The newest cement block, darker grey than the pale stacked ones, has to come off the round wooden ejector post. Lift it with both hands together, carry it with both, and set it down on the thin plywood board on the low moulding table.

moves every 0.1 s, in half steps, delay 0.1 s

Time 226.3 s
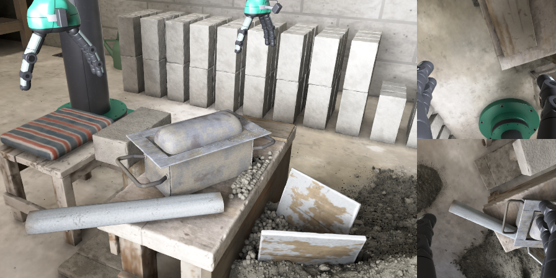C527 R426560434500600500575500566126t500425646i512574647m488574647e397464484 L535568545500600500425500434126t500575645i512426647m488426647e512444568

hold
R502500501500498500500 L496502499500498500500
R502502504499494502500 L489502494500494500500
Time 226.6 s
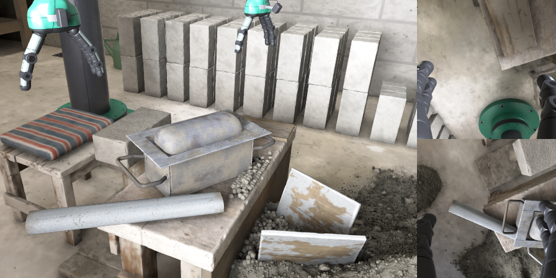C527 R426560434500600500575500566126t500425646i512574647m488574647e397464484 L535568545500600500425500434126t500575645i512426647m488426647e512444568

R504506511499486502500 L477504488499486502500
R506508519499478504500 L465508484499478504500
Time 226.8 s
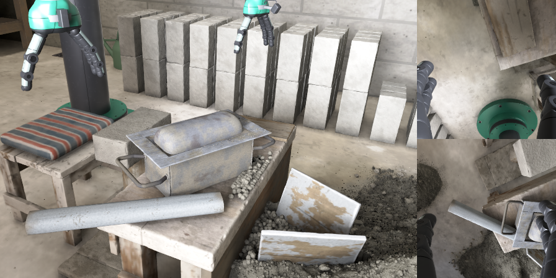C527 R426560435499600500572501570126t500425646i512574647m488574647e398463484 L533568544500600500428500430126t500575645i512426647m488426647e511444567

R508514526498472506500 L451512479499470504500
R512516531498466506500 L443512473498466506500
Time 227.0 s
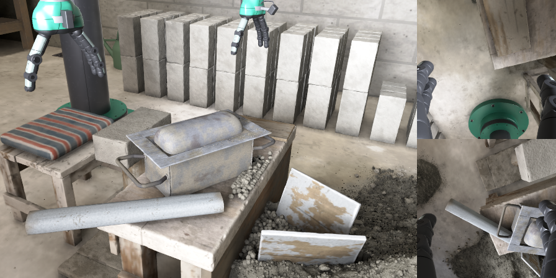C527 R426561436498600499567502574126t500425646i512574647m488574647e398463485 L530569542498600499433498426126t500575645i512426647m488426647e510444566

R512520534500462507500 L437514471498462506500
R511520533500460507500 L435514470498460506500
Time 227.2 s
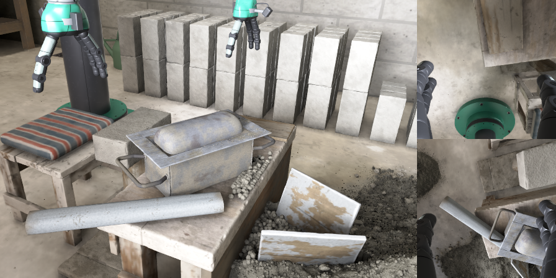C527 R428563440496600498557504582126t500425646i512574647m488574647e400461486 L524570539497600498443497418126t500575645i512426647m488426647e507445564

R513518532498460506500 L435514470498460506500
R511518533498462506500 L438514469498462506500
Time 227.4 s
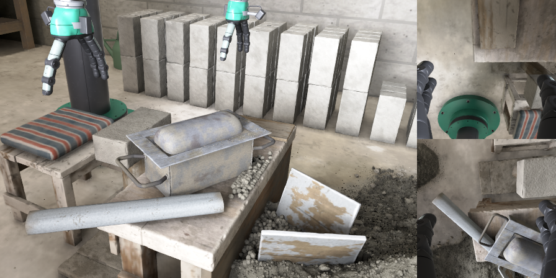C527 R429565444493600497541506591126t500425646i512574647m488574647e403461489 L515572536495600497459495409126t500575645i512426647m488426647e502446560

R511518533497462508500 L440514470498462506500
R510518530497460508500 L440514470498462506500
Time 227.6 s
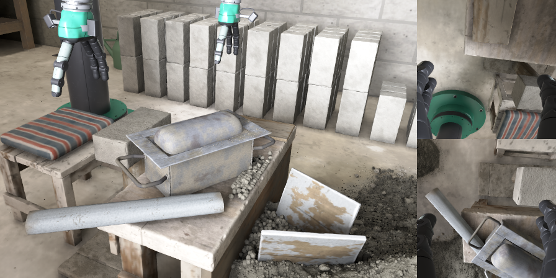C527 R430567447492600495532507595126t500425646i512574647m488574647e404460490 L511573533494600496469494405126t500575645i512426647m488426647e500447559

R509520532500460507500 L440514470498460506500
R511522533500462507500 L441516472498460506500
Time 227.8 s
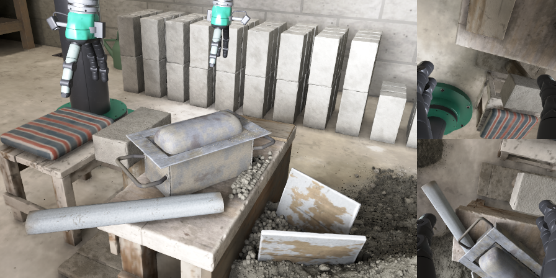C527 R431569450489599493514509599126t500425646i512574647m488574647e406460493 L503575529492599494486493401126t500575645i512426647m488426647e494448555

R512522531498462506500 L443516473498460506500
R513520532498460506500 L443516473498462506500
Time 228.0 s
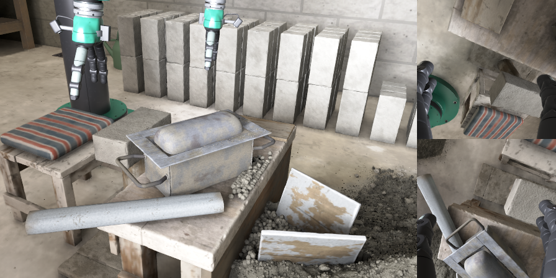C527 R432571453488599491504509599126t500425646i512574647m488574647e407461494 L498576527491599493497492400126t500575645i512426647m488426647e492449554

R509522532500460507500 L442516474498462506500
R507524530498462509500 L442516474498462506500
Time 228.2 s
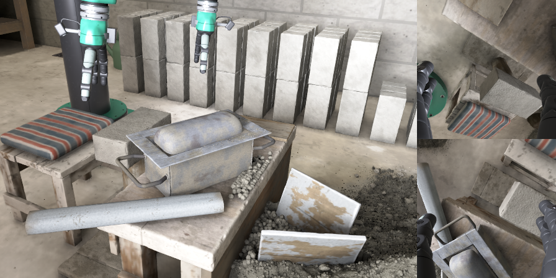C527 R433573456488599489489510599126t500425646i512574647m488574647e409461497 L493578524490599491510492401126t500575645i512426647m488426647e489450552

R509526529497462508500 L443516473498460506500
R510524530498462506500 L446516472498460506500
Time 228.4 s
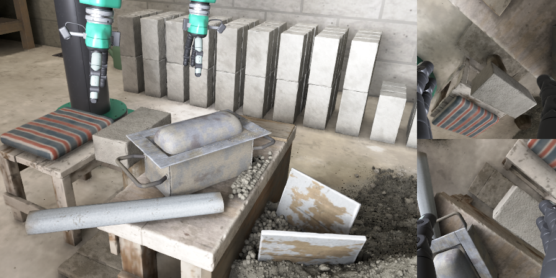C527 R434575459486598486476510596126t500425646i512574647m488574647e410462499 L487580522490599489524492403126t500575645i512426647m488426647e485451550

R511524528498460506500 L446518475498460506500
R510524527498460506500 L446518475497462508500
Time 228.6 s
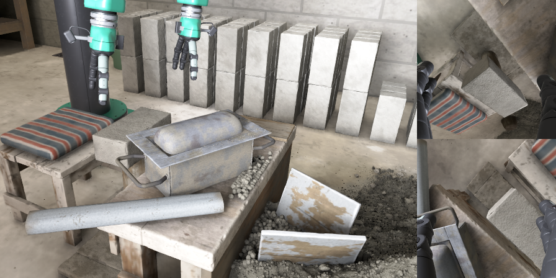C527 R435578462486598484462510592126t500425646i512574647m488574647e412463502 L481582519489599487538492408126t500575645i512426647m488426647e481453548

R508526526498462506500 L449518475498462506500
R509528529498462506500 L451518476498462506500
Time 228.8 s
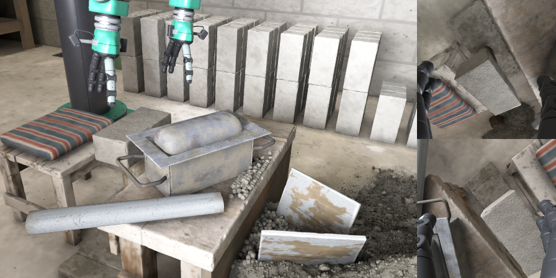C527 R436581465487597480447510584126t500425646i512574647m488574647e413465505 L474584516489598484554493416126t500575645i512426647m488426647e475456546

R509530529500460507500 L451520476496460505500
R507530528498460509500 L451522476496460505500
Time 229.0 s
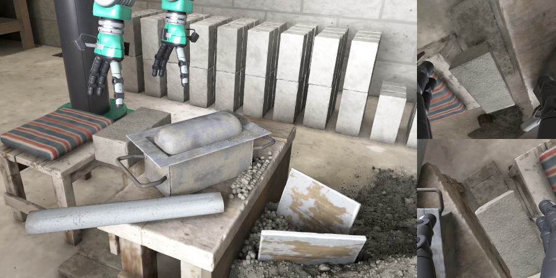C527 R437583467487597479438509578126t500425646i512574647m488574647e414466506 L470585514489598483562493422126t500575645i512426647m488426647e472457545

R508532523497462508500 L452526477498462506500
R509534524498462506500 L452528477498462506500
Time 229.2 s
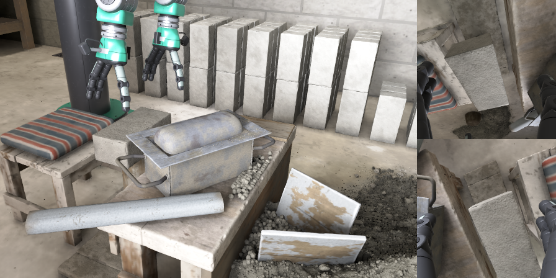C527 R437587470487596476427507568126t500425646i512574647m488574647e415468508 L466588511490597480573494432126t500575645i512426647m488426647e468459544

R509534522498464506500 L457528481498464506500
R506534519498468506500 L463526483499468504500
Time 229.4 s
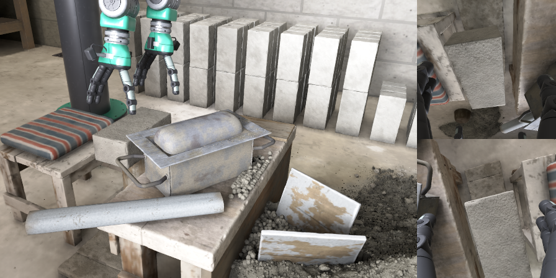C527 R439590472488596474419506558126t500425646i512574647m488574647e416471511 L461591509490597478581495442126t500575645i512426647m488426647e463462542

R504534515498476503500 L471524486499476502500
R502530511499484502500 L478520489499484502500
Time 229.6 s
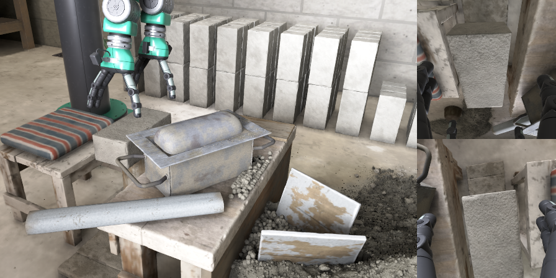C527 R439594474490595472412504547126t500425646i512574647m488574647e416475513 L457594507492597477588496453126t500575645i512426647m488426647e457466541

R501520508500492500500 L486514495499492502500
R502510504
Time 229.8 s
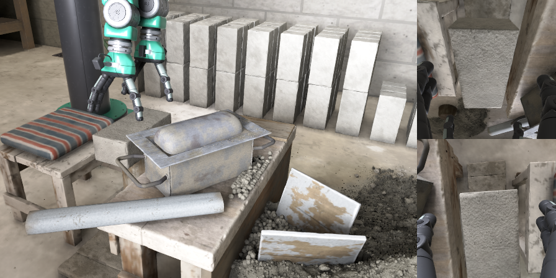C527 R439596475490595471411504545126t500425646i512574647m488574647e416477513 L455595506492597476589497455126t500575645i512426647m488426647e455467540

hold
hold
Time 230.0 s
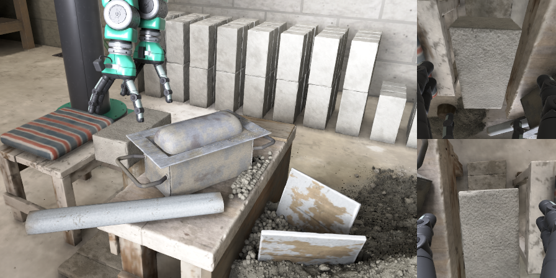C527 R440597475490595471410504544126t500425646i512574647m488574647e416478513 L455596506492597476590497456126t500575645i512426647m488426647e455468540

R500502500 L500502500
R497510500 L498510499
R497522500 L498524499
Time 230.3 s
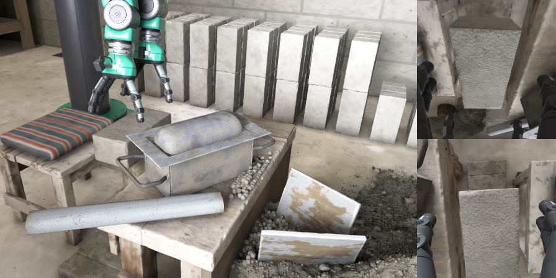C527 R440597475491595471410504544126t500425646i512574647m488574647e416478513 L455596506492597476590497456126t500575645i512426647m488426647e454468540

R498542499500500503500e502542501 L498544499
R500558497e511558506 L498560499
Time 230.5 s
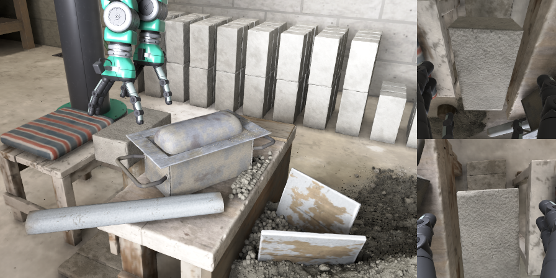C527 R439599475490595472410504544126t500425646i512574647m488574647e416480513 L454598506492597476590497456126t500575645i512426647m488426647e454470540

R500568497e507568508 L500566497
R498568503e504568511 L498566499
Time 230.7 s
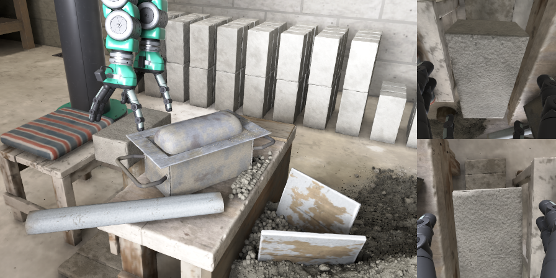C527 R439607475489595472410503544126t500425646i512574647m488574647e417490514 L454606506492597476590497456126t500575645i512426647m488426647e452480540

R499554502e506552512 L498552499
R500534500e507532510 L501532496
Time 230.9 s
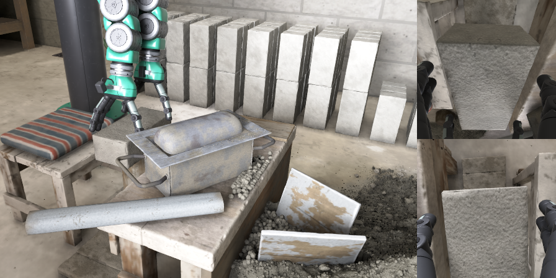C527 R439612475489595472410503544126t500425646i512574647m488574647e417493515 L454611507492597477590497456126t500575645i512426647m488426647e451483541

R500518500e505516506 L500518500
hold
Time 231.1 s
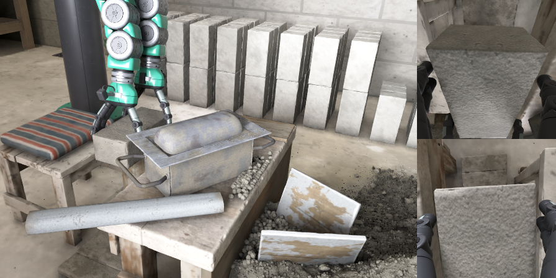C527 R439616475489595472410503544126t500425646i512574647m488574647e418497516 L454615506492597476590497456126t500575645i512426647m488426647e451487541

R500500500
hold
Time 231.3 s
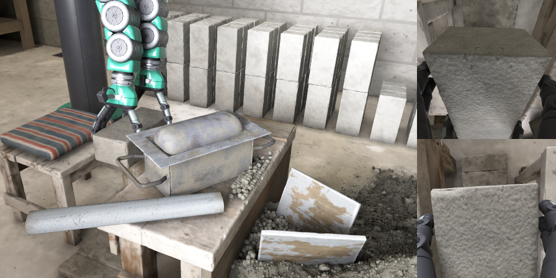C527 R439617475489595472410503544126t500425646i512574647m488574647e418498516 L454616506492597476590497456126t500575645i512426647m488426647e450488541

Rt500503500i500498500m500498500 Lt500497500i500503500m500503500
R500500500t500505500i500495500m500495500 Lt500495500i500505500m500505500
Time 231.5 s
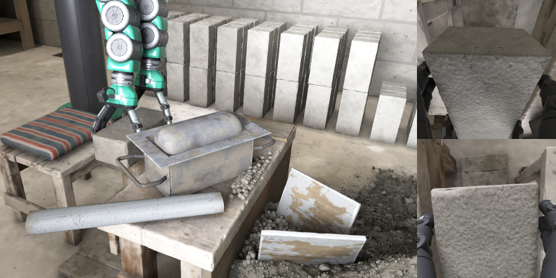C527 R439617475489595472410503544126t500426646i512573647m488573647e418498516 L454616506492597476590497456126t500574646i512427647m488427647e450488541

Lt500495500i500505500m500505500
Rt500504500i500496500m500496500 Lt500496500i500504500m500504500
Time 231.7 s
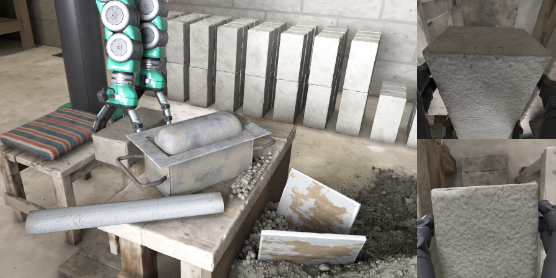C527 R439617475489595472410503544124t500429646i512570647m488570647e418498516 L454616506492597476590497456124t500571646i512430647m488430647e450488541

Rt500504500i500496500m500496500 Lt500496500i500505500m500504500
Ri500496500m500496500 Lm500504500
Rt500503500i500496500m500496500 Lt500497500i500504500m500504500
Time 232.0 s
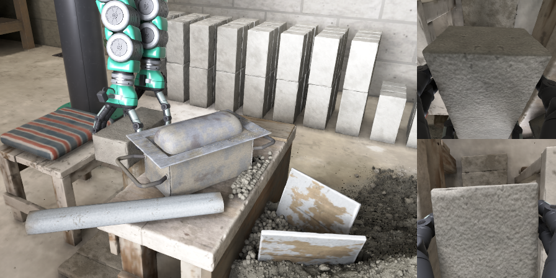C527 R439617475489595472410503544114t500433646i512565647m488565647e418498516 L454616506492597476590497456114t500567646i512436647m488435647e450488541

Rt500503500i500496500m500496500 Lt500497500i500504500m500504500
Ri500496500m500496500 Lt500497500i500504500m500504500
Rt500498500i500496500m500496500 Lt500497500i500504500m500504500
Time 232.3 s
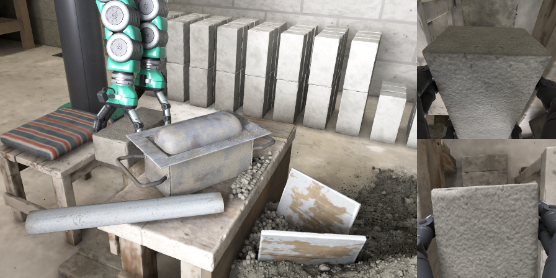C527 R439617475489595472410503544111t500435646i512563647m488563647e418498516 L454615506492597476590497456111t500565646i512437647m488437647e450488541

Ri500496500m500500499 Lt500497500i500499500m500500499
Rt500505501i500498500m500498500 Lt500492502i500507501m500506501
Rt500519503i500491502m500490502 Lt500481502i500516502m500515502
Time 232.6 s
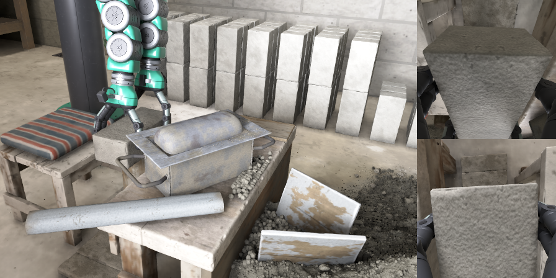C527 R439617475489595472410503544112t500432646i512560647m488561647e418498516 L454616506492597476590497456109t500563646i512438647m488438646e450488541

Rt500530502i500482502m500481502 Lt500471502i500524502m500523502
Rt500529501i500478502m500478502
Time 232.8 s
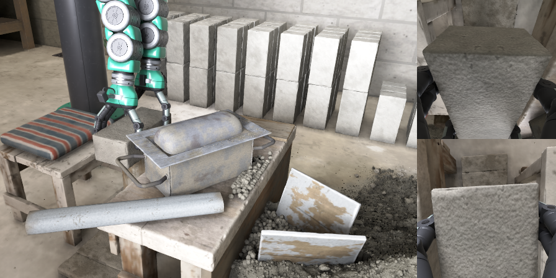C527 R439617475489595472410503544106t500438646i512561647m488561647e418498516 L454616506492597476590497456106t500562646i512439647m488439647e450488541

R499498502t500528500i500475501m500475501 L500496500t500472500i500525501m500525501
R500492500t500526500 L500492500
R500484500 L500484500
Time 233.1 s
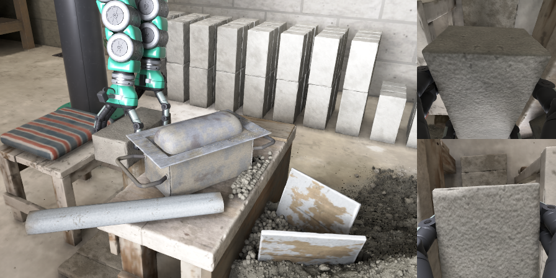C527 R439617475489595472411502545104t500440646i512561647m488561647e418498516 L454615506492597476589497455104t500560646i512439647m488439647e450488541

R501474498 L501474498
R501464498 L501462498
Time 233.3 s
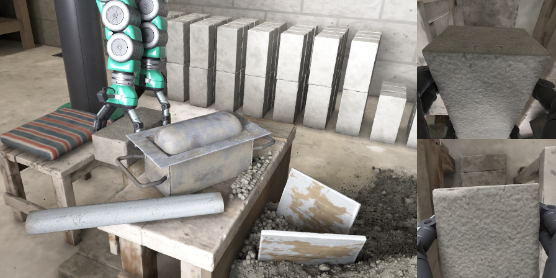C527 R439617475489595472411502545104t500440646i512561647m488561647e418497516 L454615506492597477589497455104t500560646i512439647m488439647e450488541

R501458498 L503456500
R502450501 L502446501
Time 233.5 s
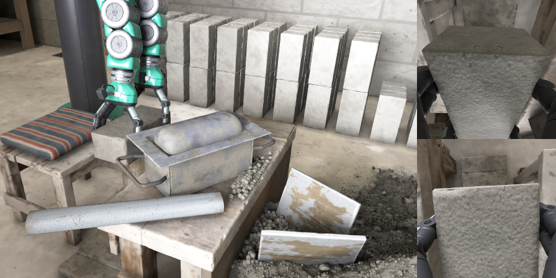C527 R439614475489595472410503545104t500440646i512561647m488561647e419494516 L454613506492597476590496456104t500560646i512439647m488439647e451485541

R502452501 L503450500
R500464500t500527500i500476501m500476501 L501460498
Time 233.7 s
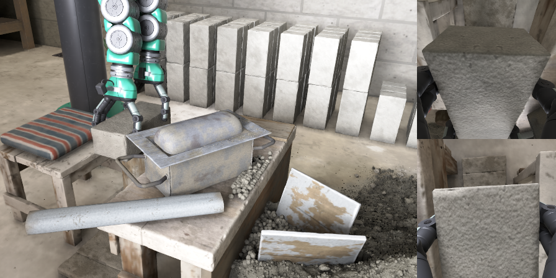C527 R439609475489595472410503544104t500440646i512561647m488561647e420488515 L454608506492597476590496456104t500560646i512439647m488439647e452479540

R499478502 L502476501
hold
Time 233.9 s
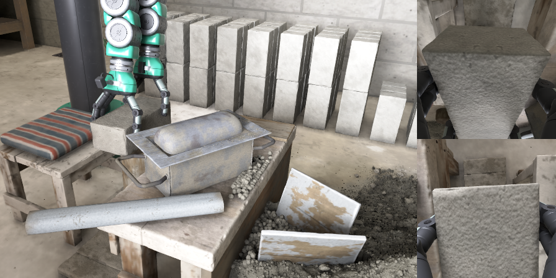C527 R439607475489595472410503545104t500440646i512561647m488561647e420487515 L454606506492597476589496456104t500560646i512439647m488439647e452478540

R502488501
hold
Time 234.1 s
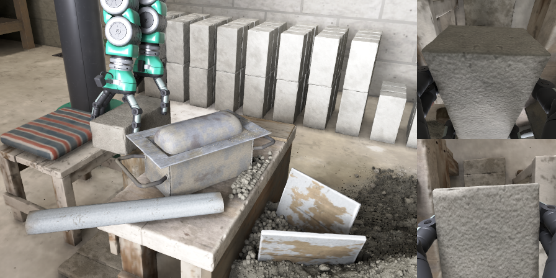C527 R439607475489595472411503545104t500440646i512561647m488561647e420486515 L454605506492597476589496455104t500560646i512439647m488439647e452477540

hold
R502484501 L502482501
R500476503 L503476502
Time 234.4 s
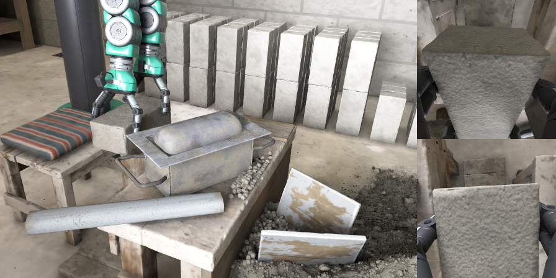C527 R439607475489595472411503545104t500440646i512561647m488561647e420486515 L454605506492597476589496455104t500560646i512439647m488439647e452477540

R504468508501502498500 L508466506500502500500
R508462516501506498500 L515462514503506500500
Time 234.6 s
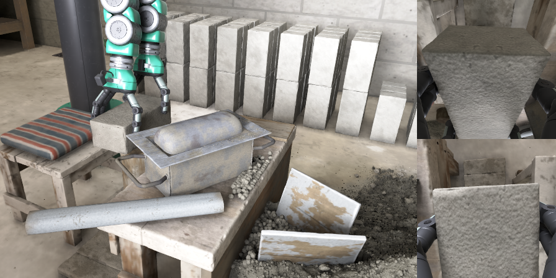C527 R439606475489595472411503545104t500440646i512561647m488561647e420485515 L454604506492597476589496455104t500560646i512439647m488439647e452476540

R514462528502512497500 L529462521503512500500
R519466541505518496500 L540466530504518498500
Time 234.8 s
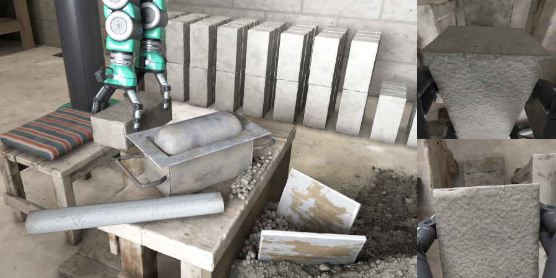C527 R440603477489596473412503547104t500440646i512561647m488561647e421482515 L455602508492597477588496454104t500560646i512439647m488439647e454473541

R522474551509524494500 L548472536507524498500
R526478556509526494500 L554478538508526496500
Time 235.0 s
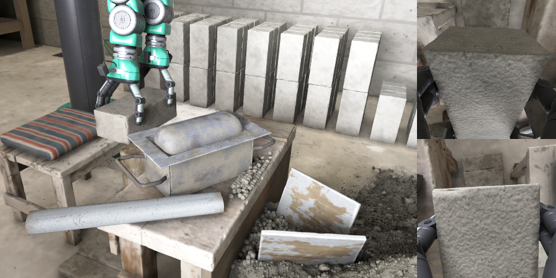C527 R441600481488596475415503552104t500440646i512561647m488561647e423479517 L459599510491597478585496448104t500560646i512439647m488439647e459471542

R529480559510528493500 L559484538508528496500
R533482557509528492500 L558488536508528496500
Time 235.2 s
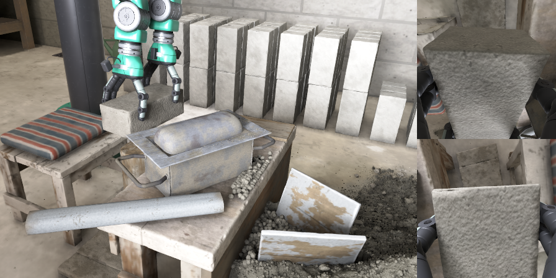C527 R444599486488597479420503560104t500440646i512561647m488561647e425477519 L465598514491598482580496440104t500560646i512439647m488439647e464469543

R534484555509528492500 L559488531508528496500
R534486552509526492500 L557490530508526496500
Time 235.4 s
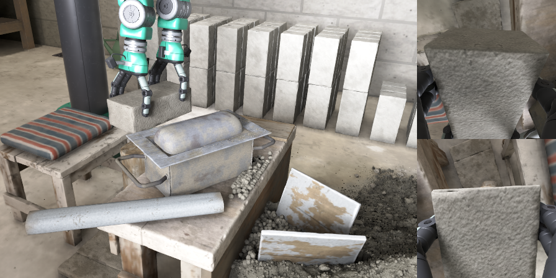C527 R447598492488598483427503568104t500440646i512561647m488561647e427476521 L471597517491598485573496432104t500560646i512439647m488439647e470468544

R536486549509526492500 L558490526506526495500
R537486547507528490500 L559490521506528495500
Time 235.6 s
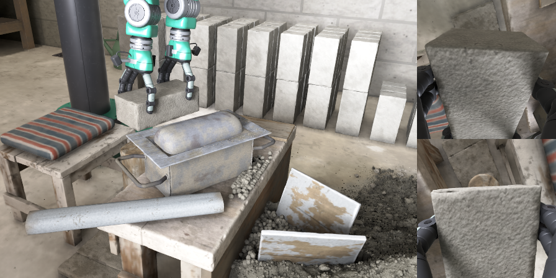C527 R451598499489599488435502576104t500440646i512561647m488561647e430476524 L478597521491599489564497424104t500560646i512439647m488439647e476468547

R538486546506528489500 L560490520506528492500
R539488544506528489500 L559490518506528492500
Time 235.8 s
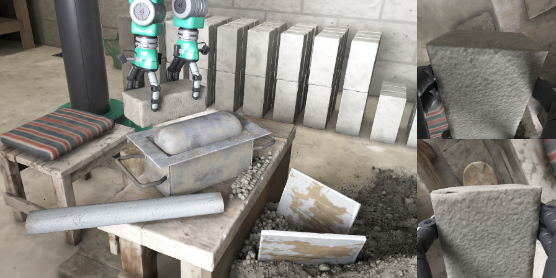C527 R454598502491599490442502581104t500440646i512561647m488561647e430475525 L482597522492599490558497419104t500560646i512439647m488439647e478468547

R541488543506528489500 L558490516506526492500
R543488539506528489500 L559490511505526494500
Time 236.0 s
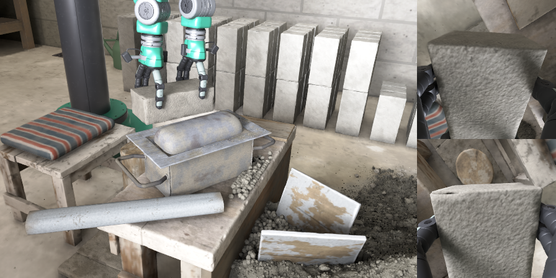C527 R458598507493599493450503587104t500440646i512561647m488561647e432475527 L488597524494600492549496413104t500560646i512439647m488439647e481468548

R544488535506528489500 L558490506505526494500
R547486535504528488500 L560488502504528491500
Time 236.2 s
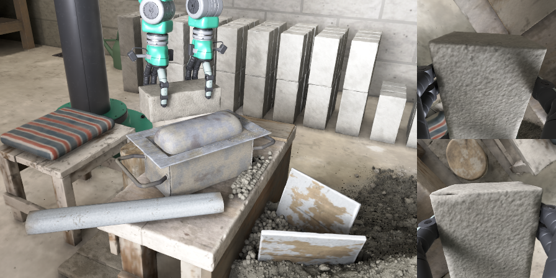C527 R464598512496600496461502592104t500440646i512561647m488561647e435476530 L496597526495600495539497408104t500561646i512439647m488439647e486469550

R548486533504528488500 L559488501504528491500
R550488530502528487500 L560488500503526492500
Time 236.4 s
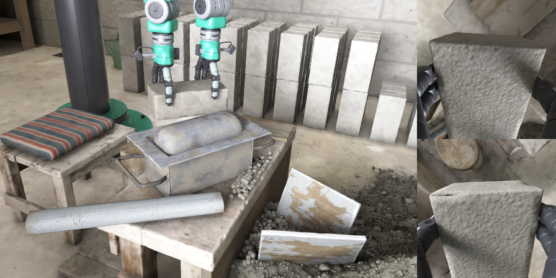C527 R467598515498600497469502595104t500440646i512561647m488561647e435476530 L500597526497600496531497405104t500561646i512439647m488439647e487470550

R553488526502528487500 L561488495502528491500
R554488525502528487500 L559488491502528491500
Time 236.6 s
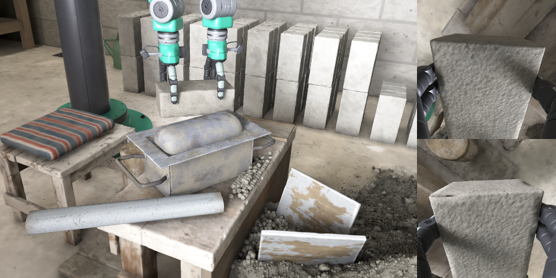C527 R474598519502600499481502598104t500440646i512561647m488561647e438477534 L508597526500600497519498402104t500561646i512440647m488439647e491471551

R554488525501528488500e526502529 L558490493503528490500
R555488523500528487500e526504532 L556492492502528491500
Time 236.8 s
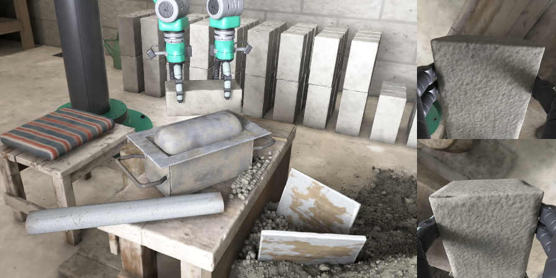C527 R478598521505600499488501599104t500440646i512561647m488561647e439477535 L512597525502600498511497401104t500561646i512440647m488439647e492472551

R557488520498528486500e526504532 L560492487500528490500
R558488516499528484500e523506529 L557490483498526489500
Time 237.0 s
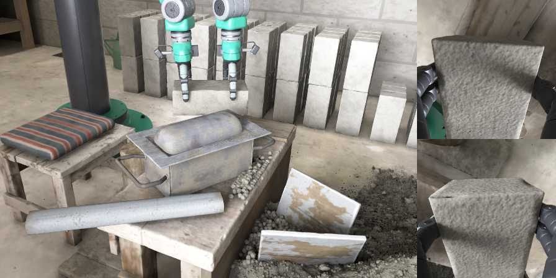C527 R484598524508600499498501600104t500440646i512561647m488561647e442478538 L518597524504600498501498400104t500561646i512440647m488440647e494474552

R559488514497528483500e523508532 L557492483500526487500
R560490512496528482500e522510534 L554492480500526487500
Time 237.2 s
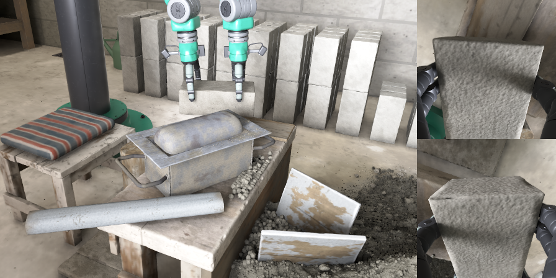C527 R489599526512599498508501600104t500440646i512561647m488561647e444480540 L524597523507600497492498400104t500561646i512440647m488440647e496476552

R557494510496526482500e521514535 L551498481498526486500
R556496509496524482500e520518537 L551502481497524488500t500471500i500523500m500523501
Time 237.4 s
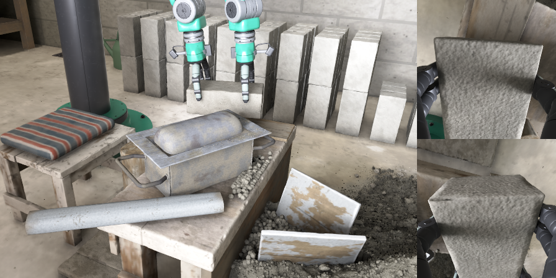C527 R496599527516599496518501598104t500440646i512561647m488561647e446482543 L530597520511599496482498402104t500561646i512440647m488440647e498478553

R556498504494524478500e519522539 L550502480496522485500
R554502505492524477500e516524542 L545504479495522484500
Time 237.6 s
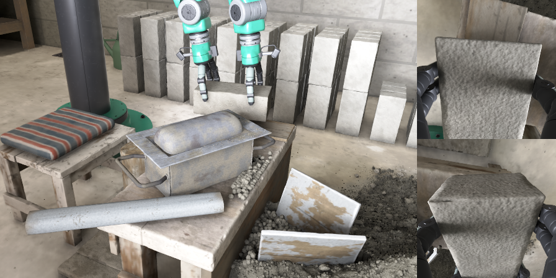C527 R502600528521598493526501596104t500440646i512561647m488561647e447484547 L535599518514599494473498404104t500561646i512440647m488440647e499481554

R543506502491520476500e510526540 L537510480493520482500
R533510502489514474500e506526539 L528516486491514481500
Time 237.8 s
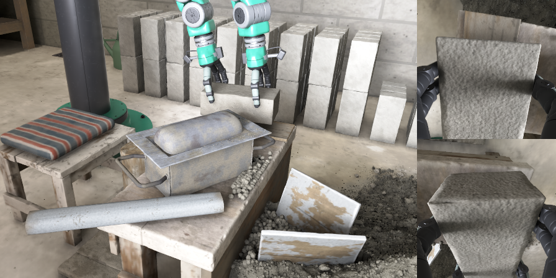C527 R508601528527596490534501594104t500440646i512561647m488561647e449488550 L540600516519598492466499406104t500561646i512440647m488440647e500485555

R517514500489508474500 L515518494493508482500
R506512499489504477500 L504516498493502482500
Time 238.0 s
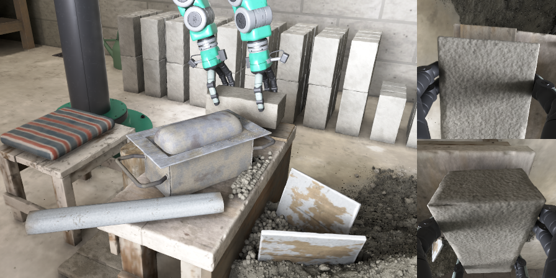C527 R512605529535592484540501592104t500440646i512561647m488560647e449493555 L544603514525596488460499409104t500561646i512440647m488440647e498490556

R498510499491502481500 L497514500494500485500
R496508499494500485500 L496510502494500488500
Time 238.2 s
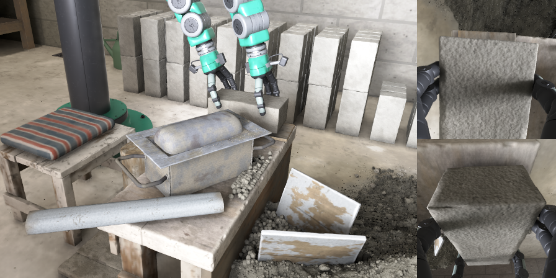C527 R513606529540590482541501591104t500440646i512561647m488561647e449494556 L545605514528595486459499409104t500561646i512440647m488440647e497492555

R496504499496500489500 L498506503497500490500
R496506499496502492500 L498504503498500493500
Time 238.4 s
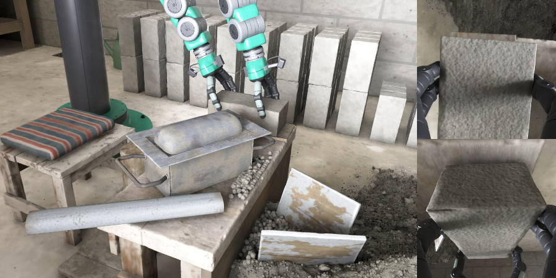C527 R513608528546587480540500591104t500440646i512561647m488560647e447495556 L545607514533593484459499409104t500561646i512441647m488440647e493494554

L498504503
hold
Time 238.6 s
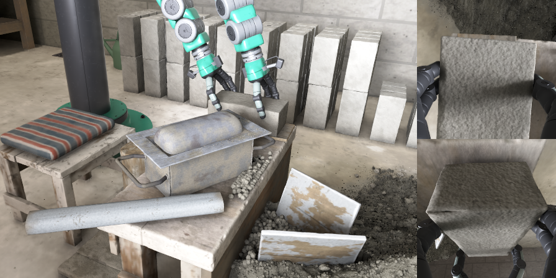C527 R513608528547586479541500591104t500440646i512561647m488560647e447496557 L544607514535593484459500409104t500561646i512440647m488440647e492494554

hold
R498514499t500521502i500482502m500483502 L500516503t500478502i500517502m500518502
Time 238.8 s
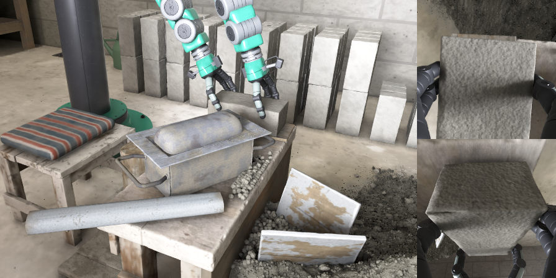C527 R513608528548585479541500591104t500439646i512561646m488560647e447496557 L544607514535592484459500409104t500561646i512440647m488440647e492494554

Rt500507501i500494501m500494501 Lt500493501i500506501m500506501
Rt500499500i500501500m500501500 Lt500501500i500499500m500500501
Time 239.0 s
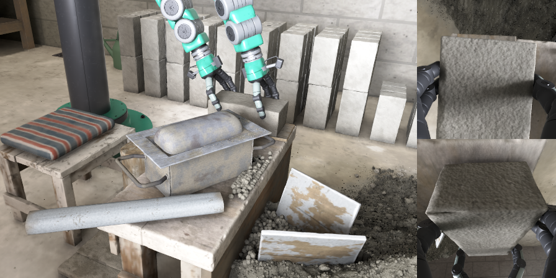C527 R513608528548585479541500591104t500439646i512561646m488561647e447496557 L545607514535592484459500409104t500561646i512440647m488440646e492495554

Rt500498500m500501500 Lt500501500i500499500m500499500
Rt500498500i500501500m500501500 Lt500501500i500499500m500499500
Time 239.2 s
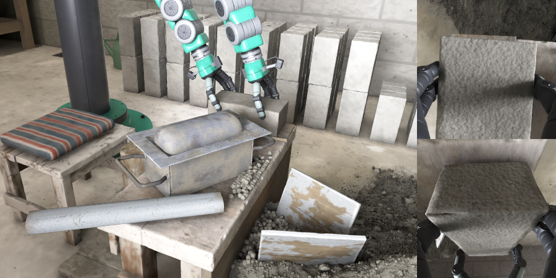C527 R513609528548585479541500591107t500438646i512563646m488563646e447497557 L545608514535592483459499409108t500563645i512439647m488438647e492495554

R500504500t500498500i500501500m500501500 Lt500502500i500498500m500498500
Rt500494500i500505501m500505501 Lt500505500i500495500m500495500
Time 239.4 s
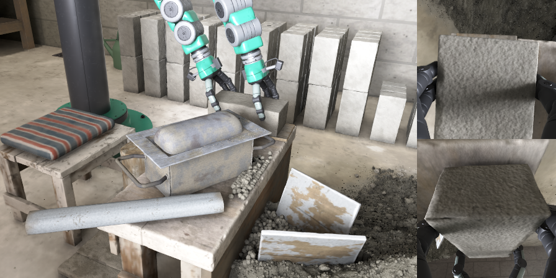C527 R513609528548585478541500591109t500437646i512564646m488563646e447497558 L545609514535592483459499409109t500564645i512438647m488438646e492496554

Rt500492500i500508501m500508500 Lt500506501i500492500m500492500
Ri500508500m500506500 L500500500t500507500m500494500
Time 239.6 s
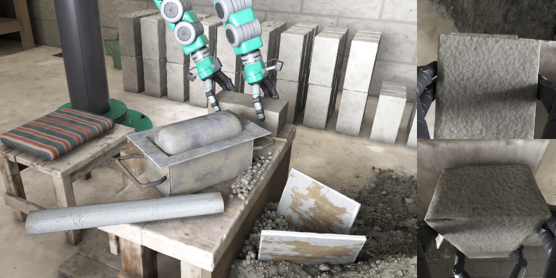C527 R513609528547585478541500591117t500433646i512568646m488567647e447498558 L545609514535592483459499409116t500568645i512435647m488434646e492496555

Rm500502500 Lt500504500
Ri500501500 Lt500501500
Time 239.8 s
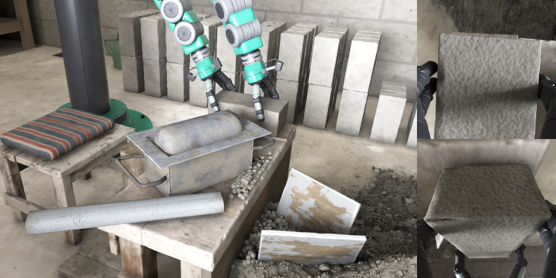C527 R513609528547585478541500591125t500429645i512572646m488571647e447498558 L545609514535592483459499409124t500571646i512431646m488430646e492496555

Ri500498500m500499500 Lt500499500
R500498500 L500498500
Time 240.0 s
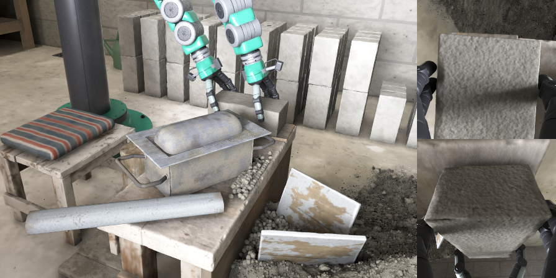C527 R513609528548585478541500591126t500428645i512573646m488570647e447498558 L545609514535592483459499409126t500572645i512430646m488430646e492496555

R500488500500500503500 L500488500500500503500t500499500
R500472500502500504500i500499500 L500472500502500504500
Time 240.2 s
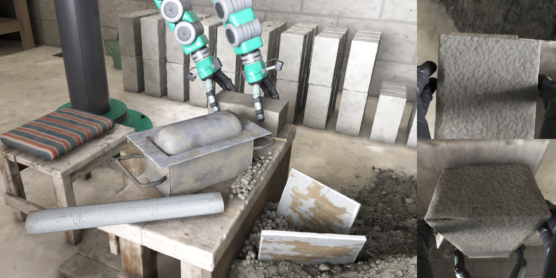C527 R513609528547585478541500591125t500428645i512571646m488570647e447497558 L544609514535592483459499409125t500572646i512430646m488430646e492496554

R499448502504500508500i500499500 L500448500504500508500
R493426502505500514500 L497426500505500514500
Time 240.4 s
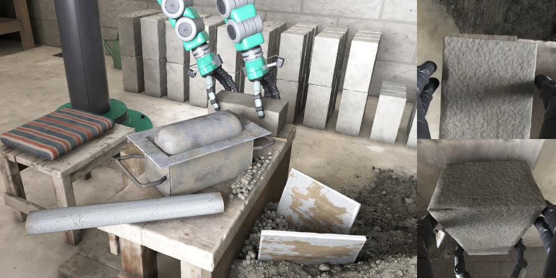C527 R512606528546586479541500591125t500428645i512571646m488570647e448495558 L544605514533593484459499409125t500571646i512430646m488430646e493493554

R487410508507498518500 L502410507507500518500
R477406511509500519500 L505408514509500519500
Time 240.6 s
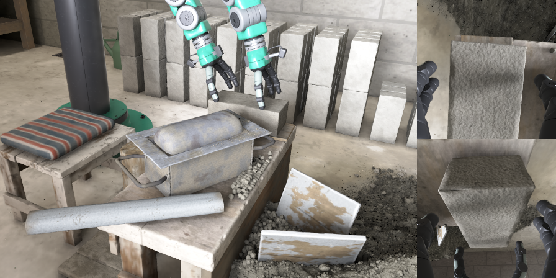C527 R511598529542589480541501591124t500428646i512570646m488570647e450486557 L544597515529595486459499409125t500571646i512430646m488430646e496485554

R466412512508500516500 L509410514508500516500
R464424515506500515500 L511426518506500515500
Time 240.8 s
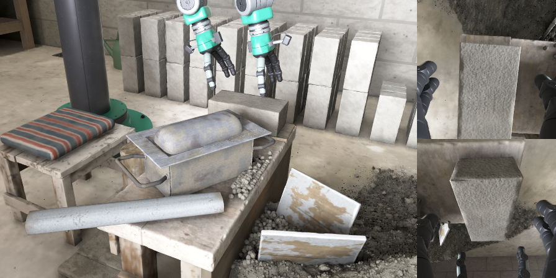C527 R508586531536592483541500591124t500428646i512570646m488570647e451469555 L545586516523597489459499409125t500571646i512430646m488430646e502470555

R466448515506500512500 L511446516506500512500
R480464507504500508500 L508468513
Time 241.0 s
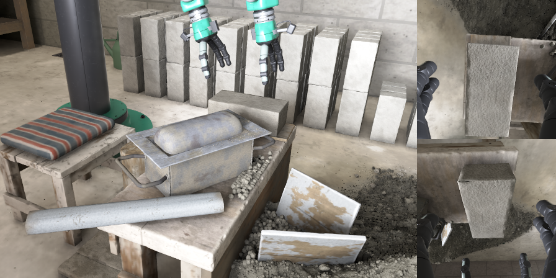C527 R504580532533593485541500591124t500428646i512570646m488570647e451461555 L546580518519598490459499409125t500571646i512430646m488430646e505464556

R488486503 L504484505502500504500
hold
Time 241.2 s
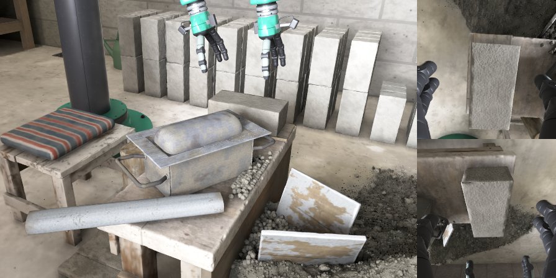C527 R503578533531594486541500591124t500428646i512570646m488570647e450459555 L546578519518598491459499409125t500571646i512430646m488430646e505463556

R500498500
hold
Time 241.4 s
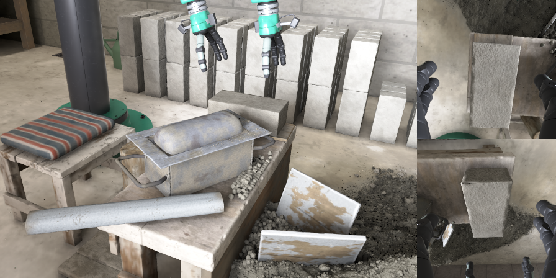C527 R503578533531594486541500591124t500428646i512570646m488570647e450458555 L547578519517598491459499409125t500571646i512430646m488430646e506462557

hold
hold
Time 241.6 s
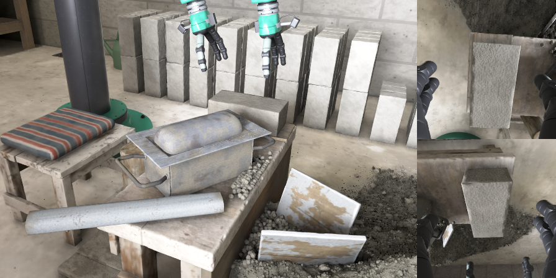C527 R503578533531594486541500591124t500428646i512570646m488570647e450458555 L547578519517598491459499409125t500571646i512430647m488430646e506462557

hold
hold
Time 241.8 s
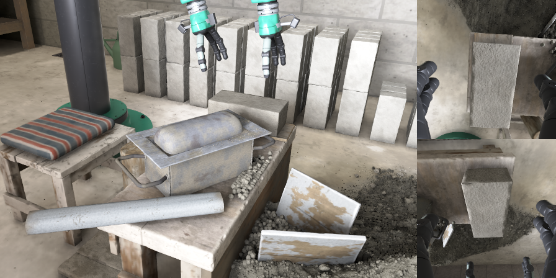C527 R503578533531594486541500591124t500428646i512570646m488570647e450458555 L547578519517598491459499409125t500571646i512430646m488430646e506462557

hold
hold
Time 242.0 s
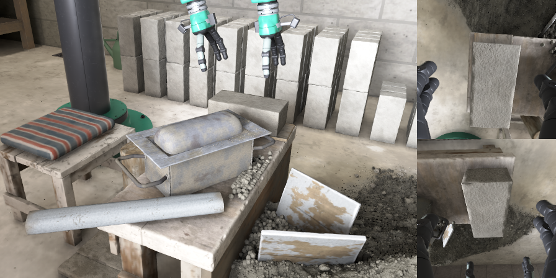C527 R503578533531594486541500591124t500428646i512570646m488570647e450458555 L547578519517598491459499409125t500571646i512430646m488430646e506462557

done
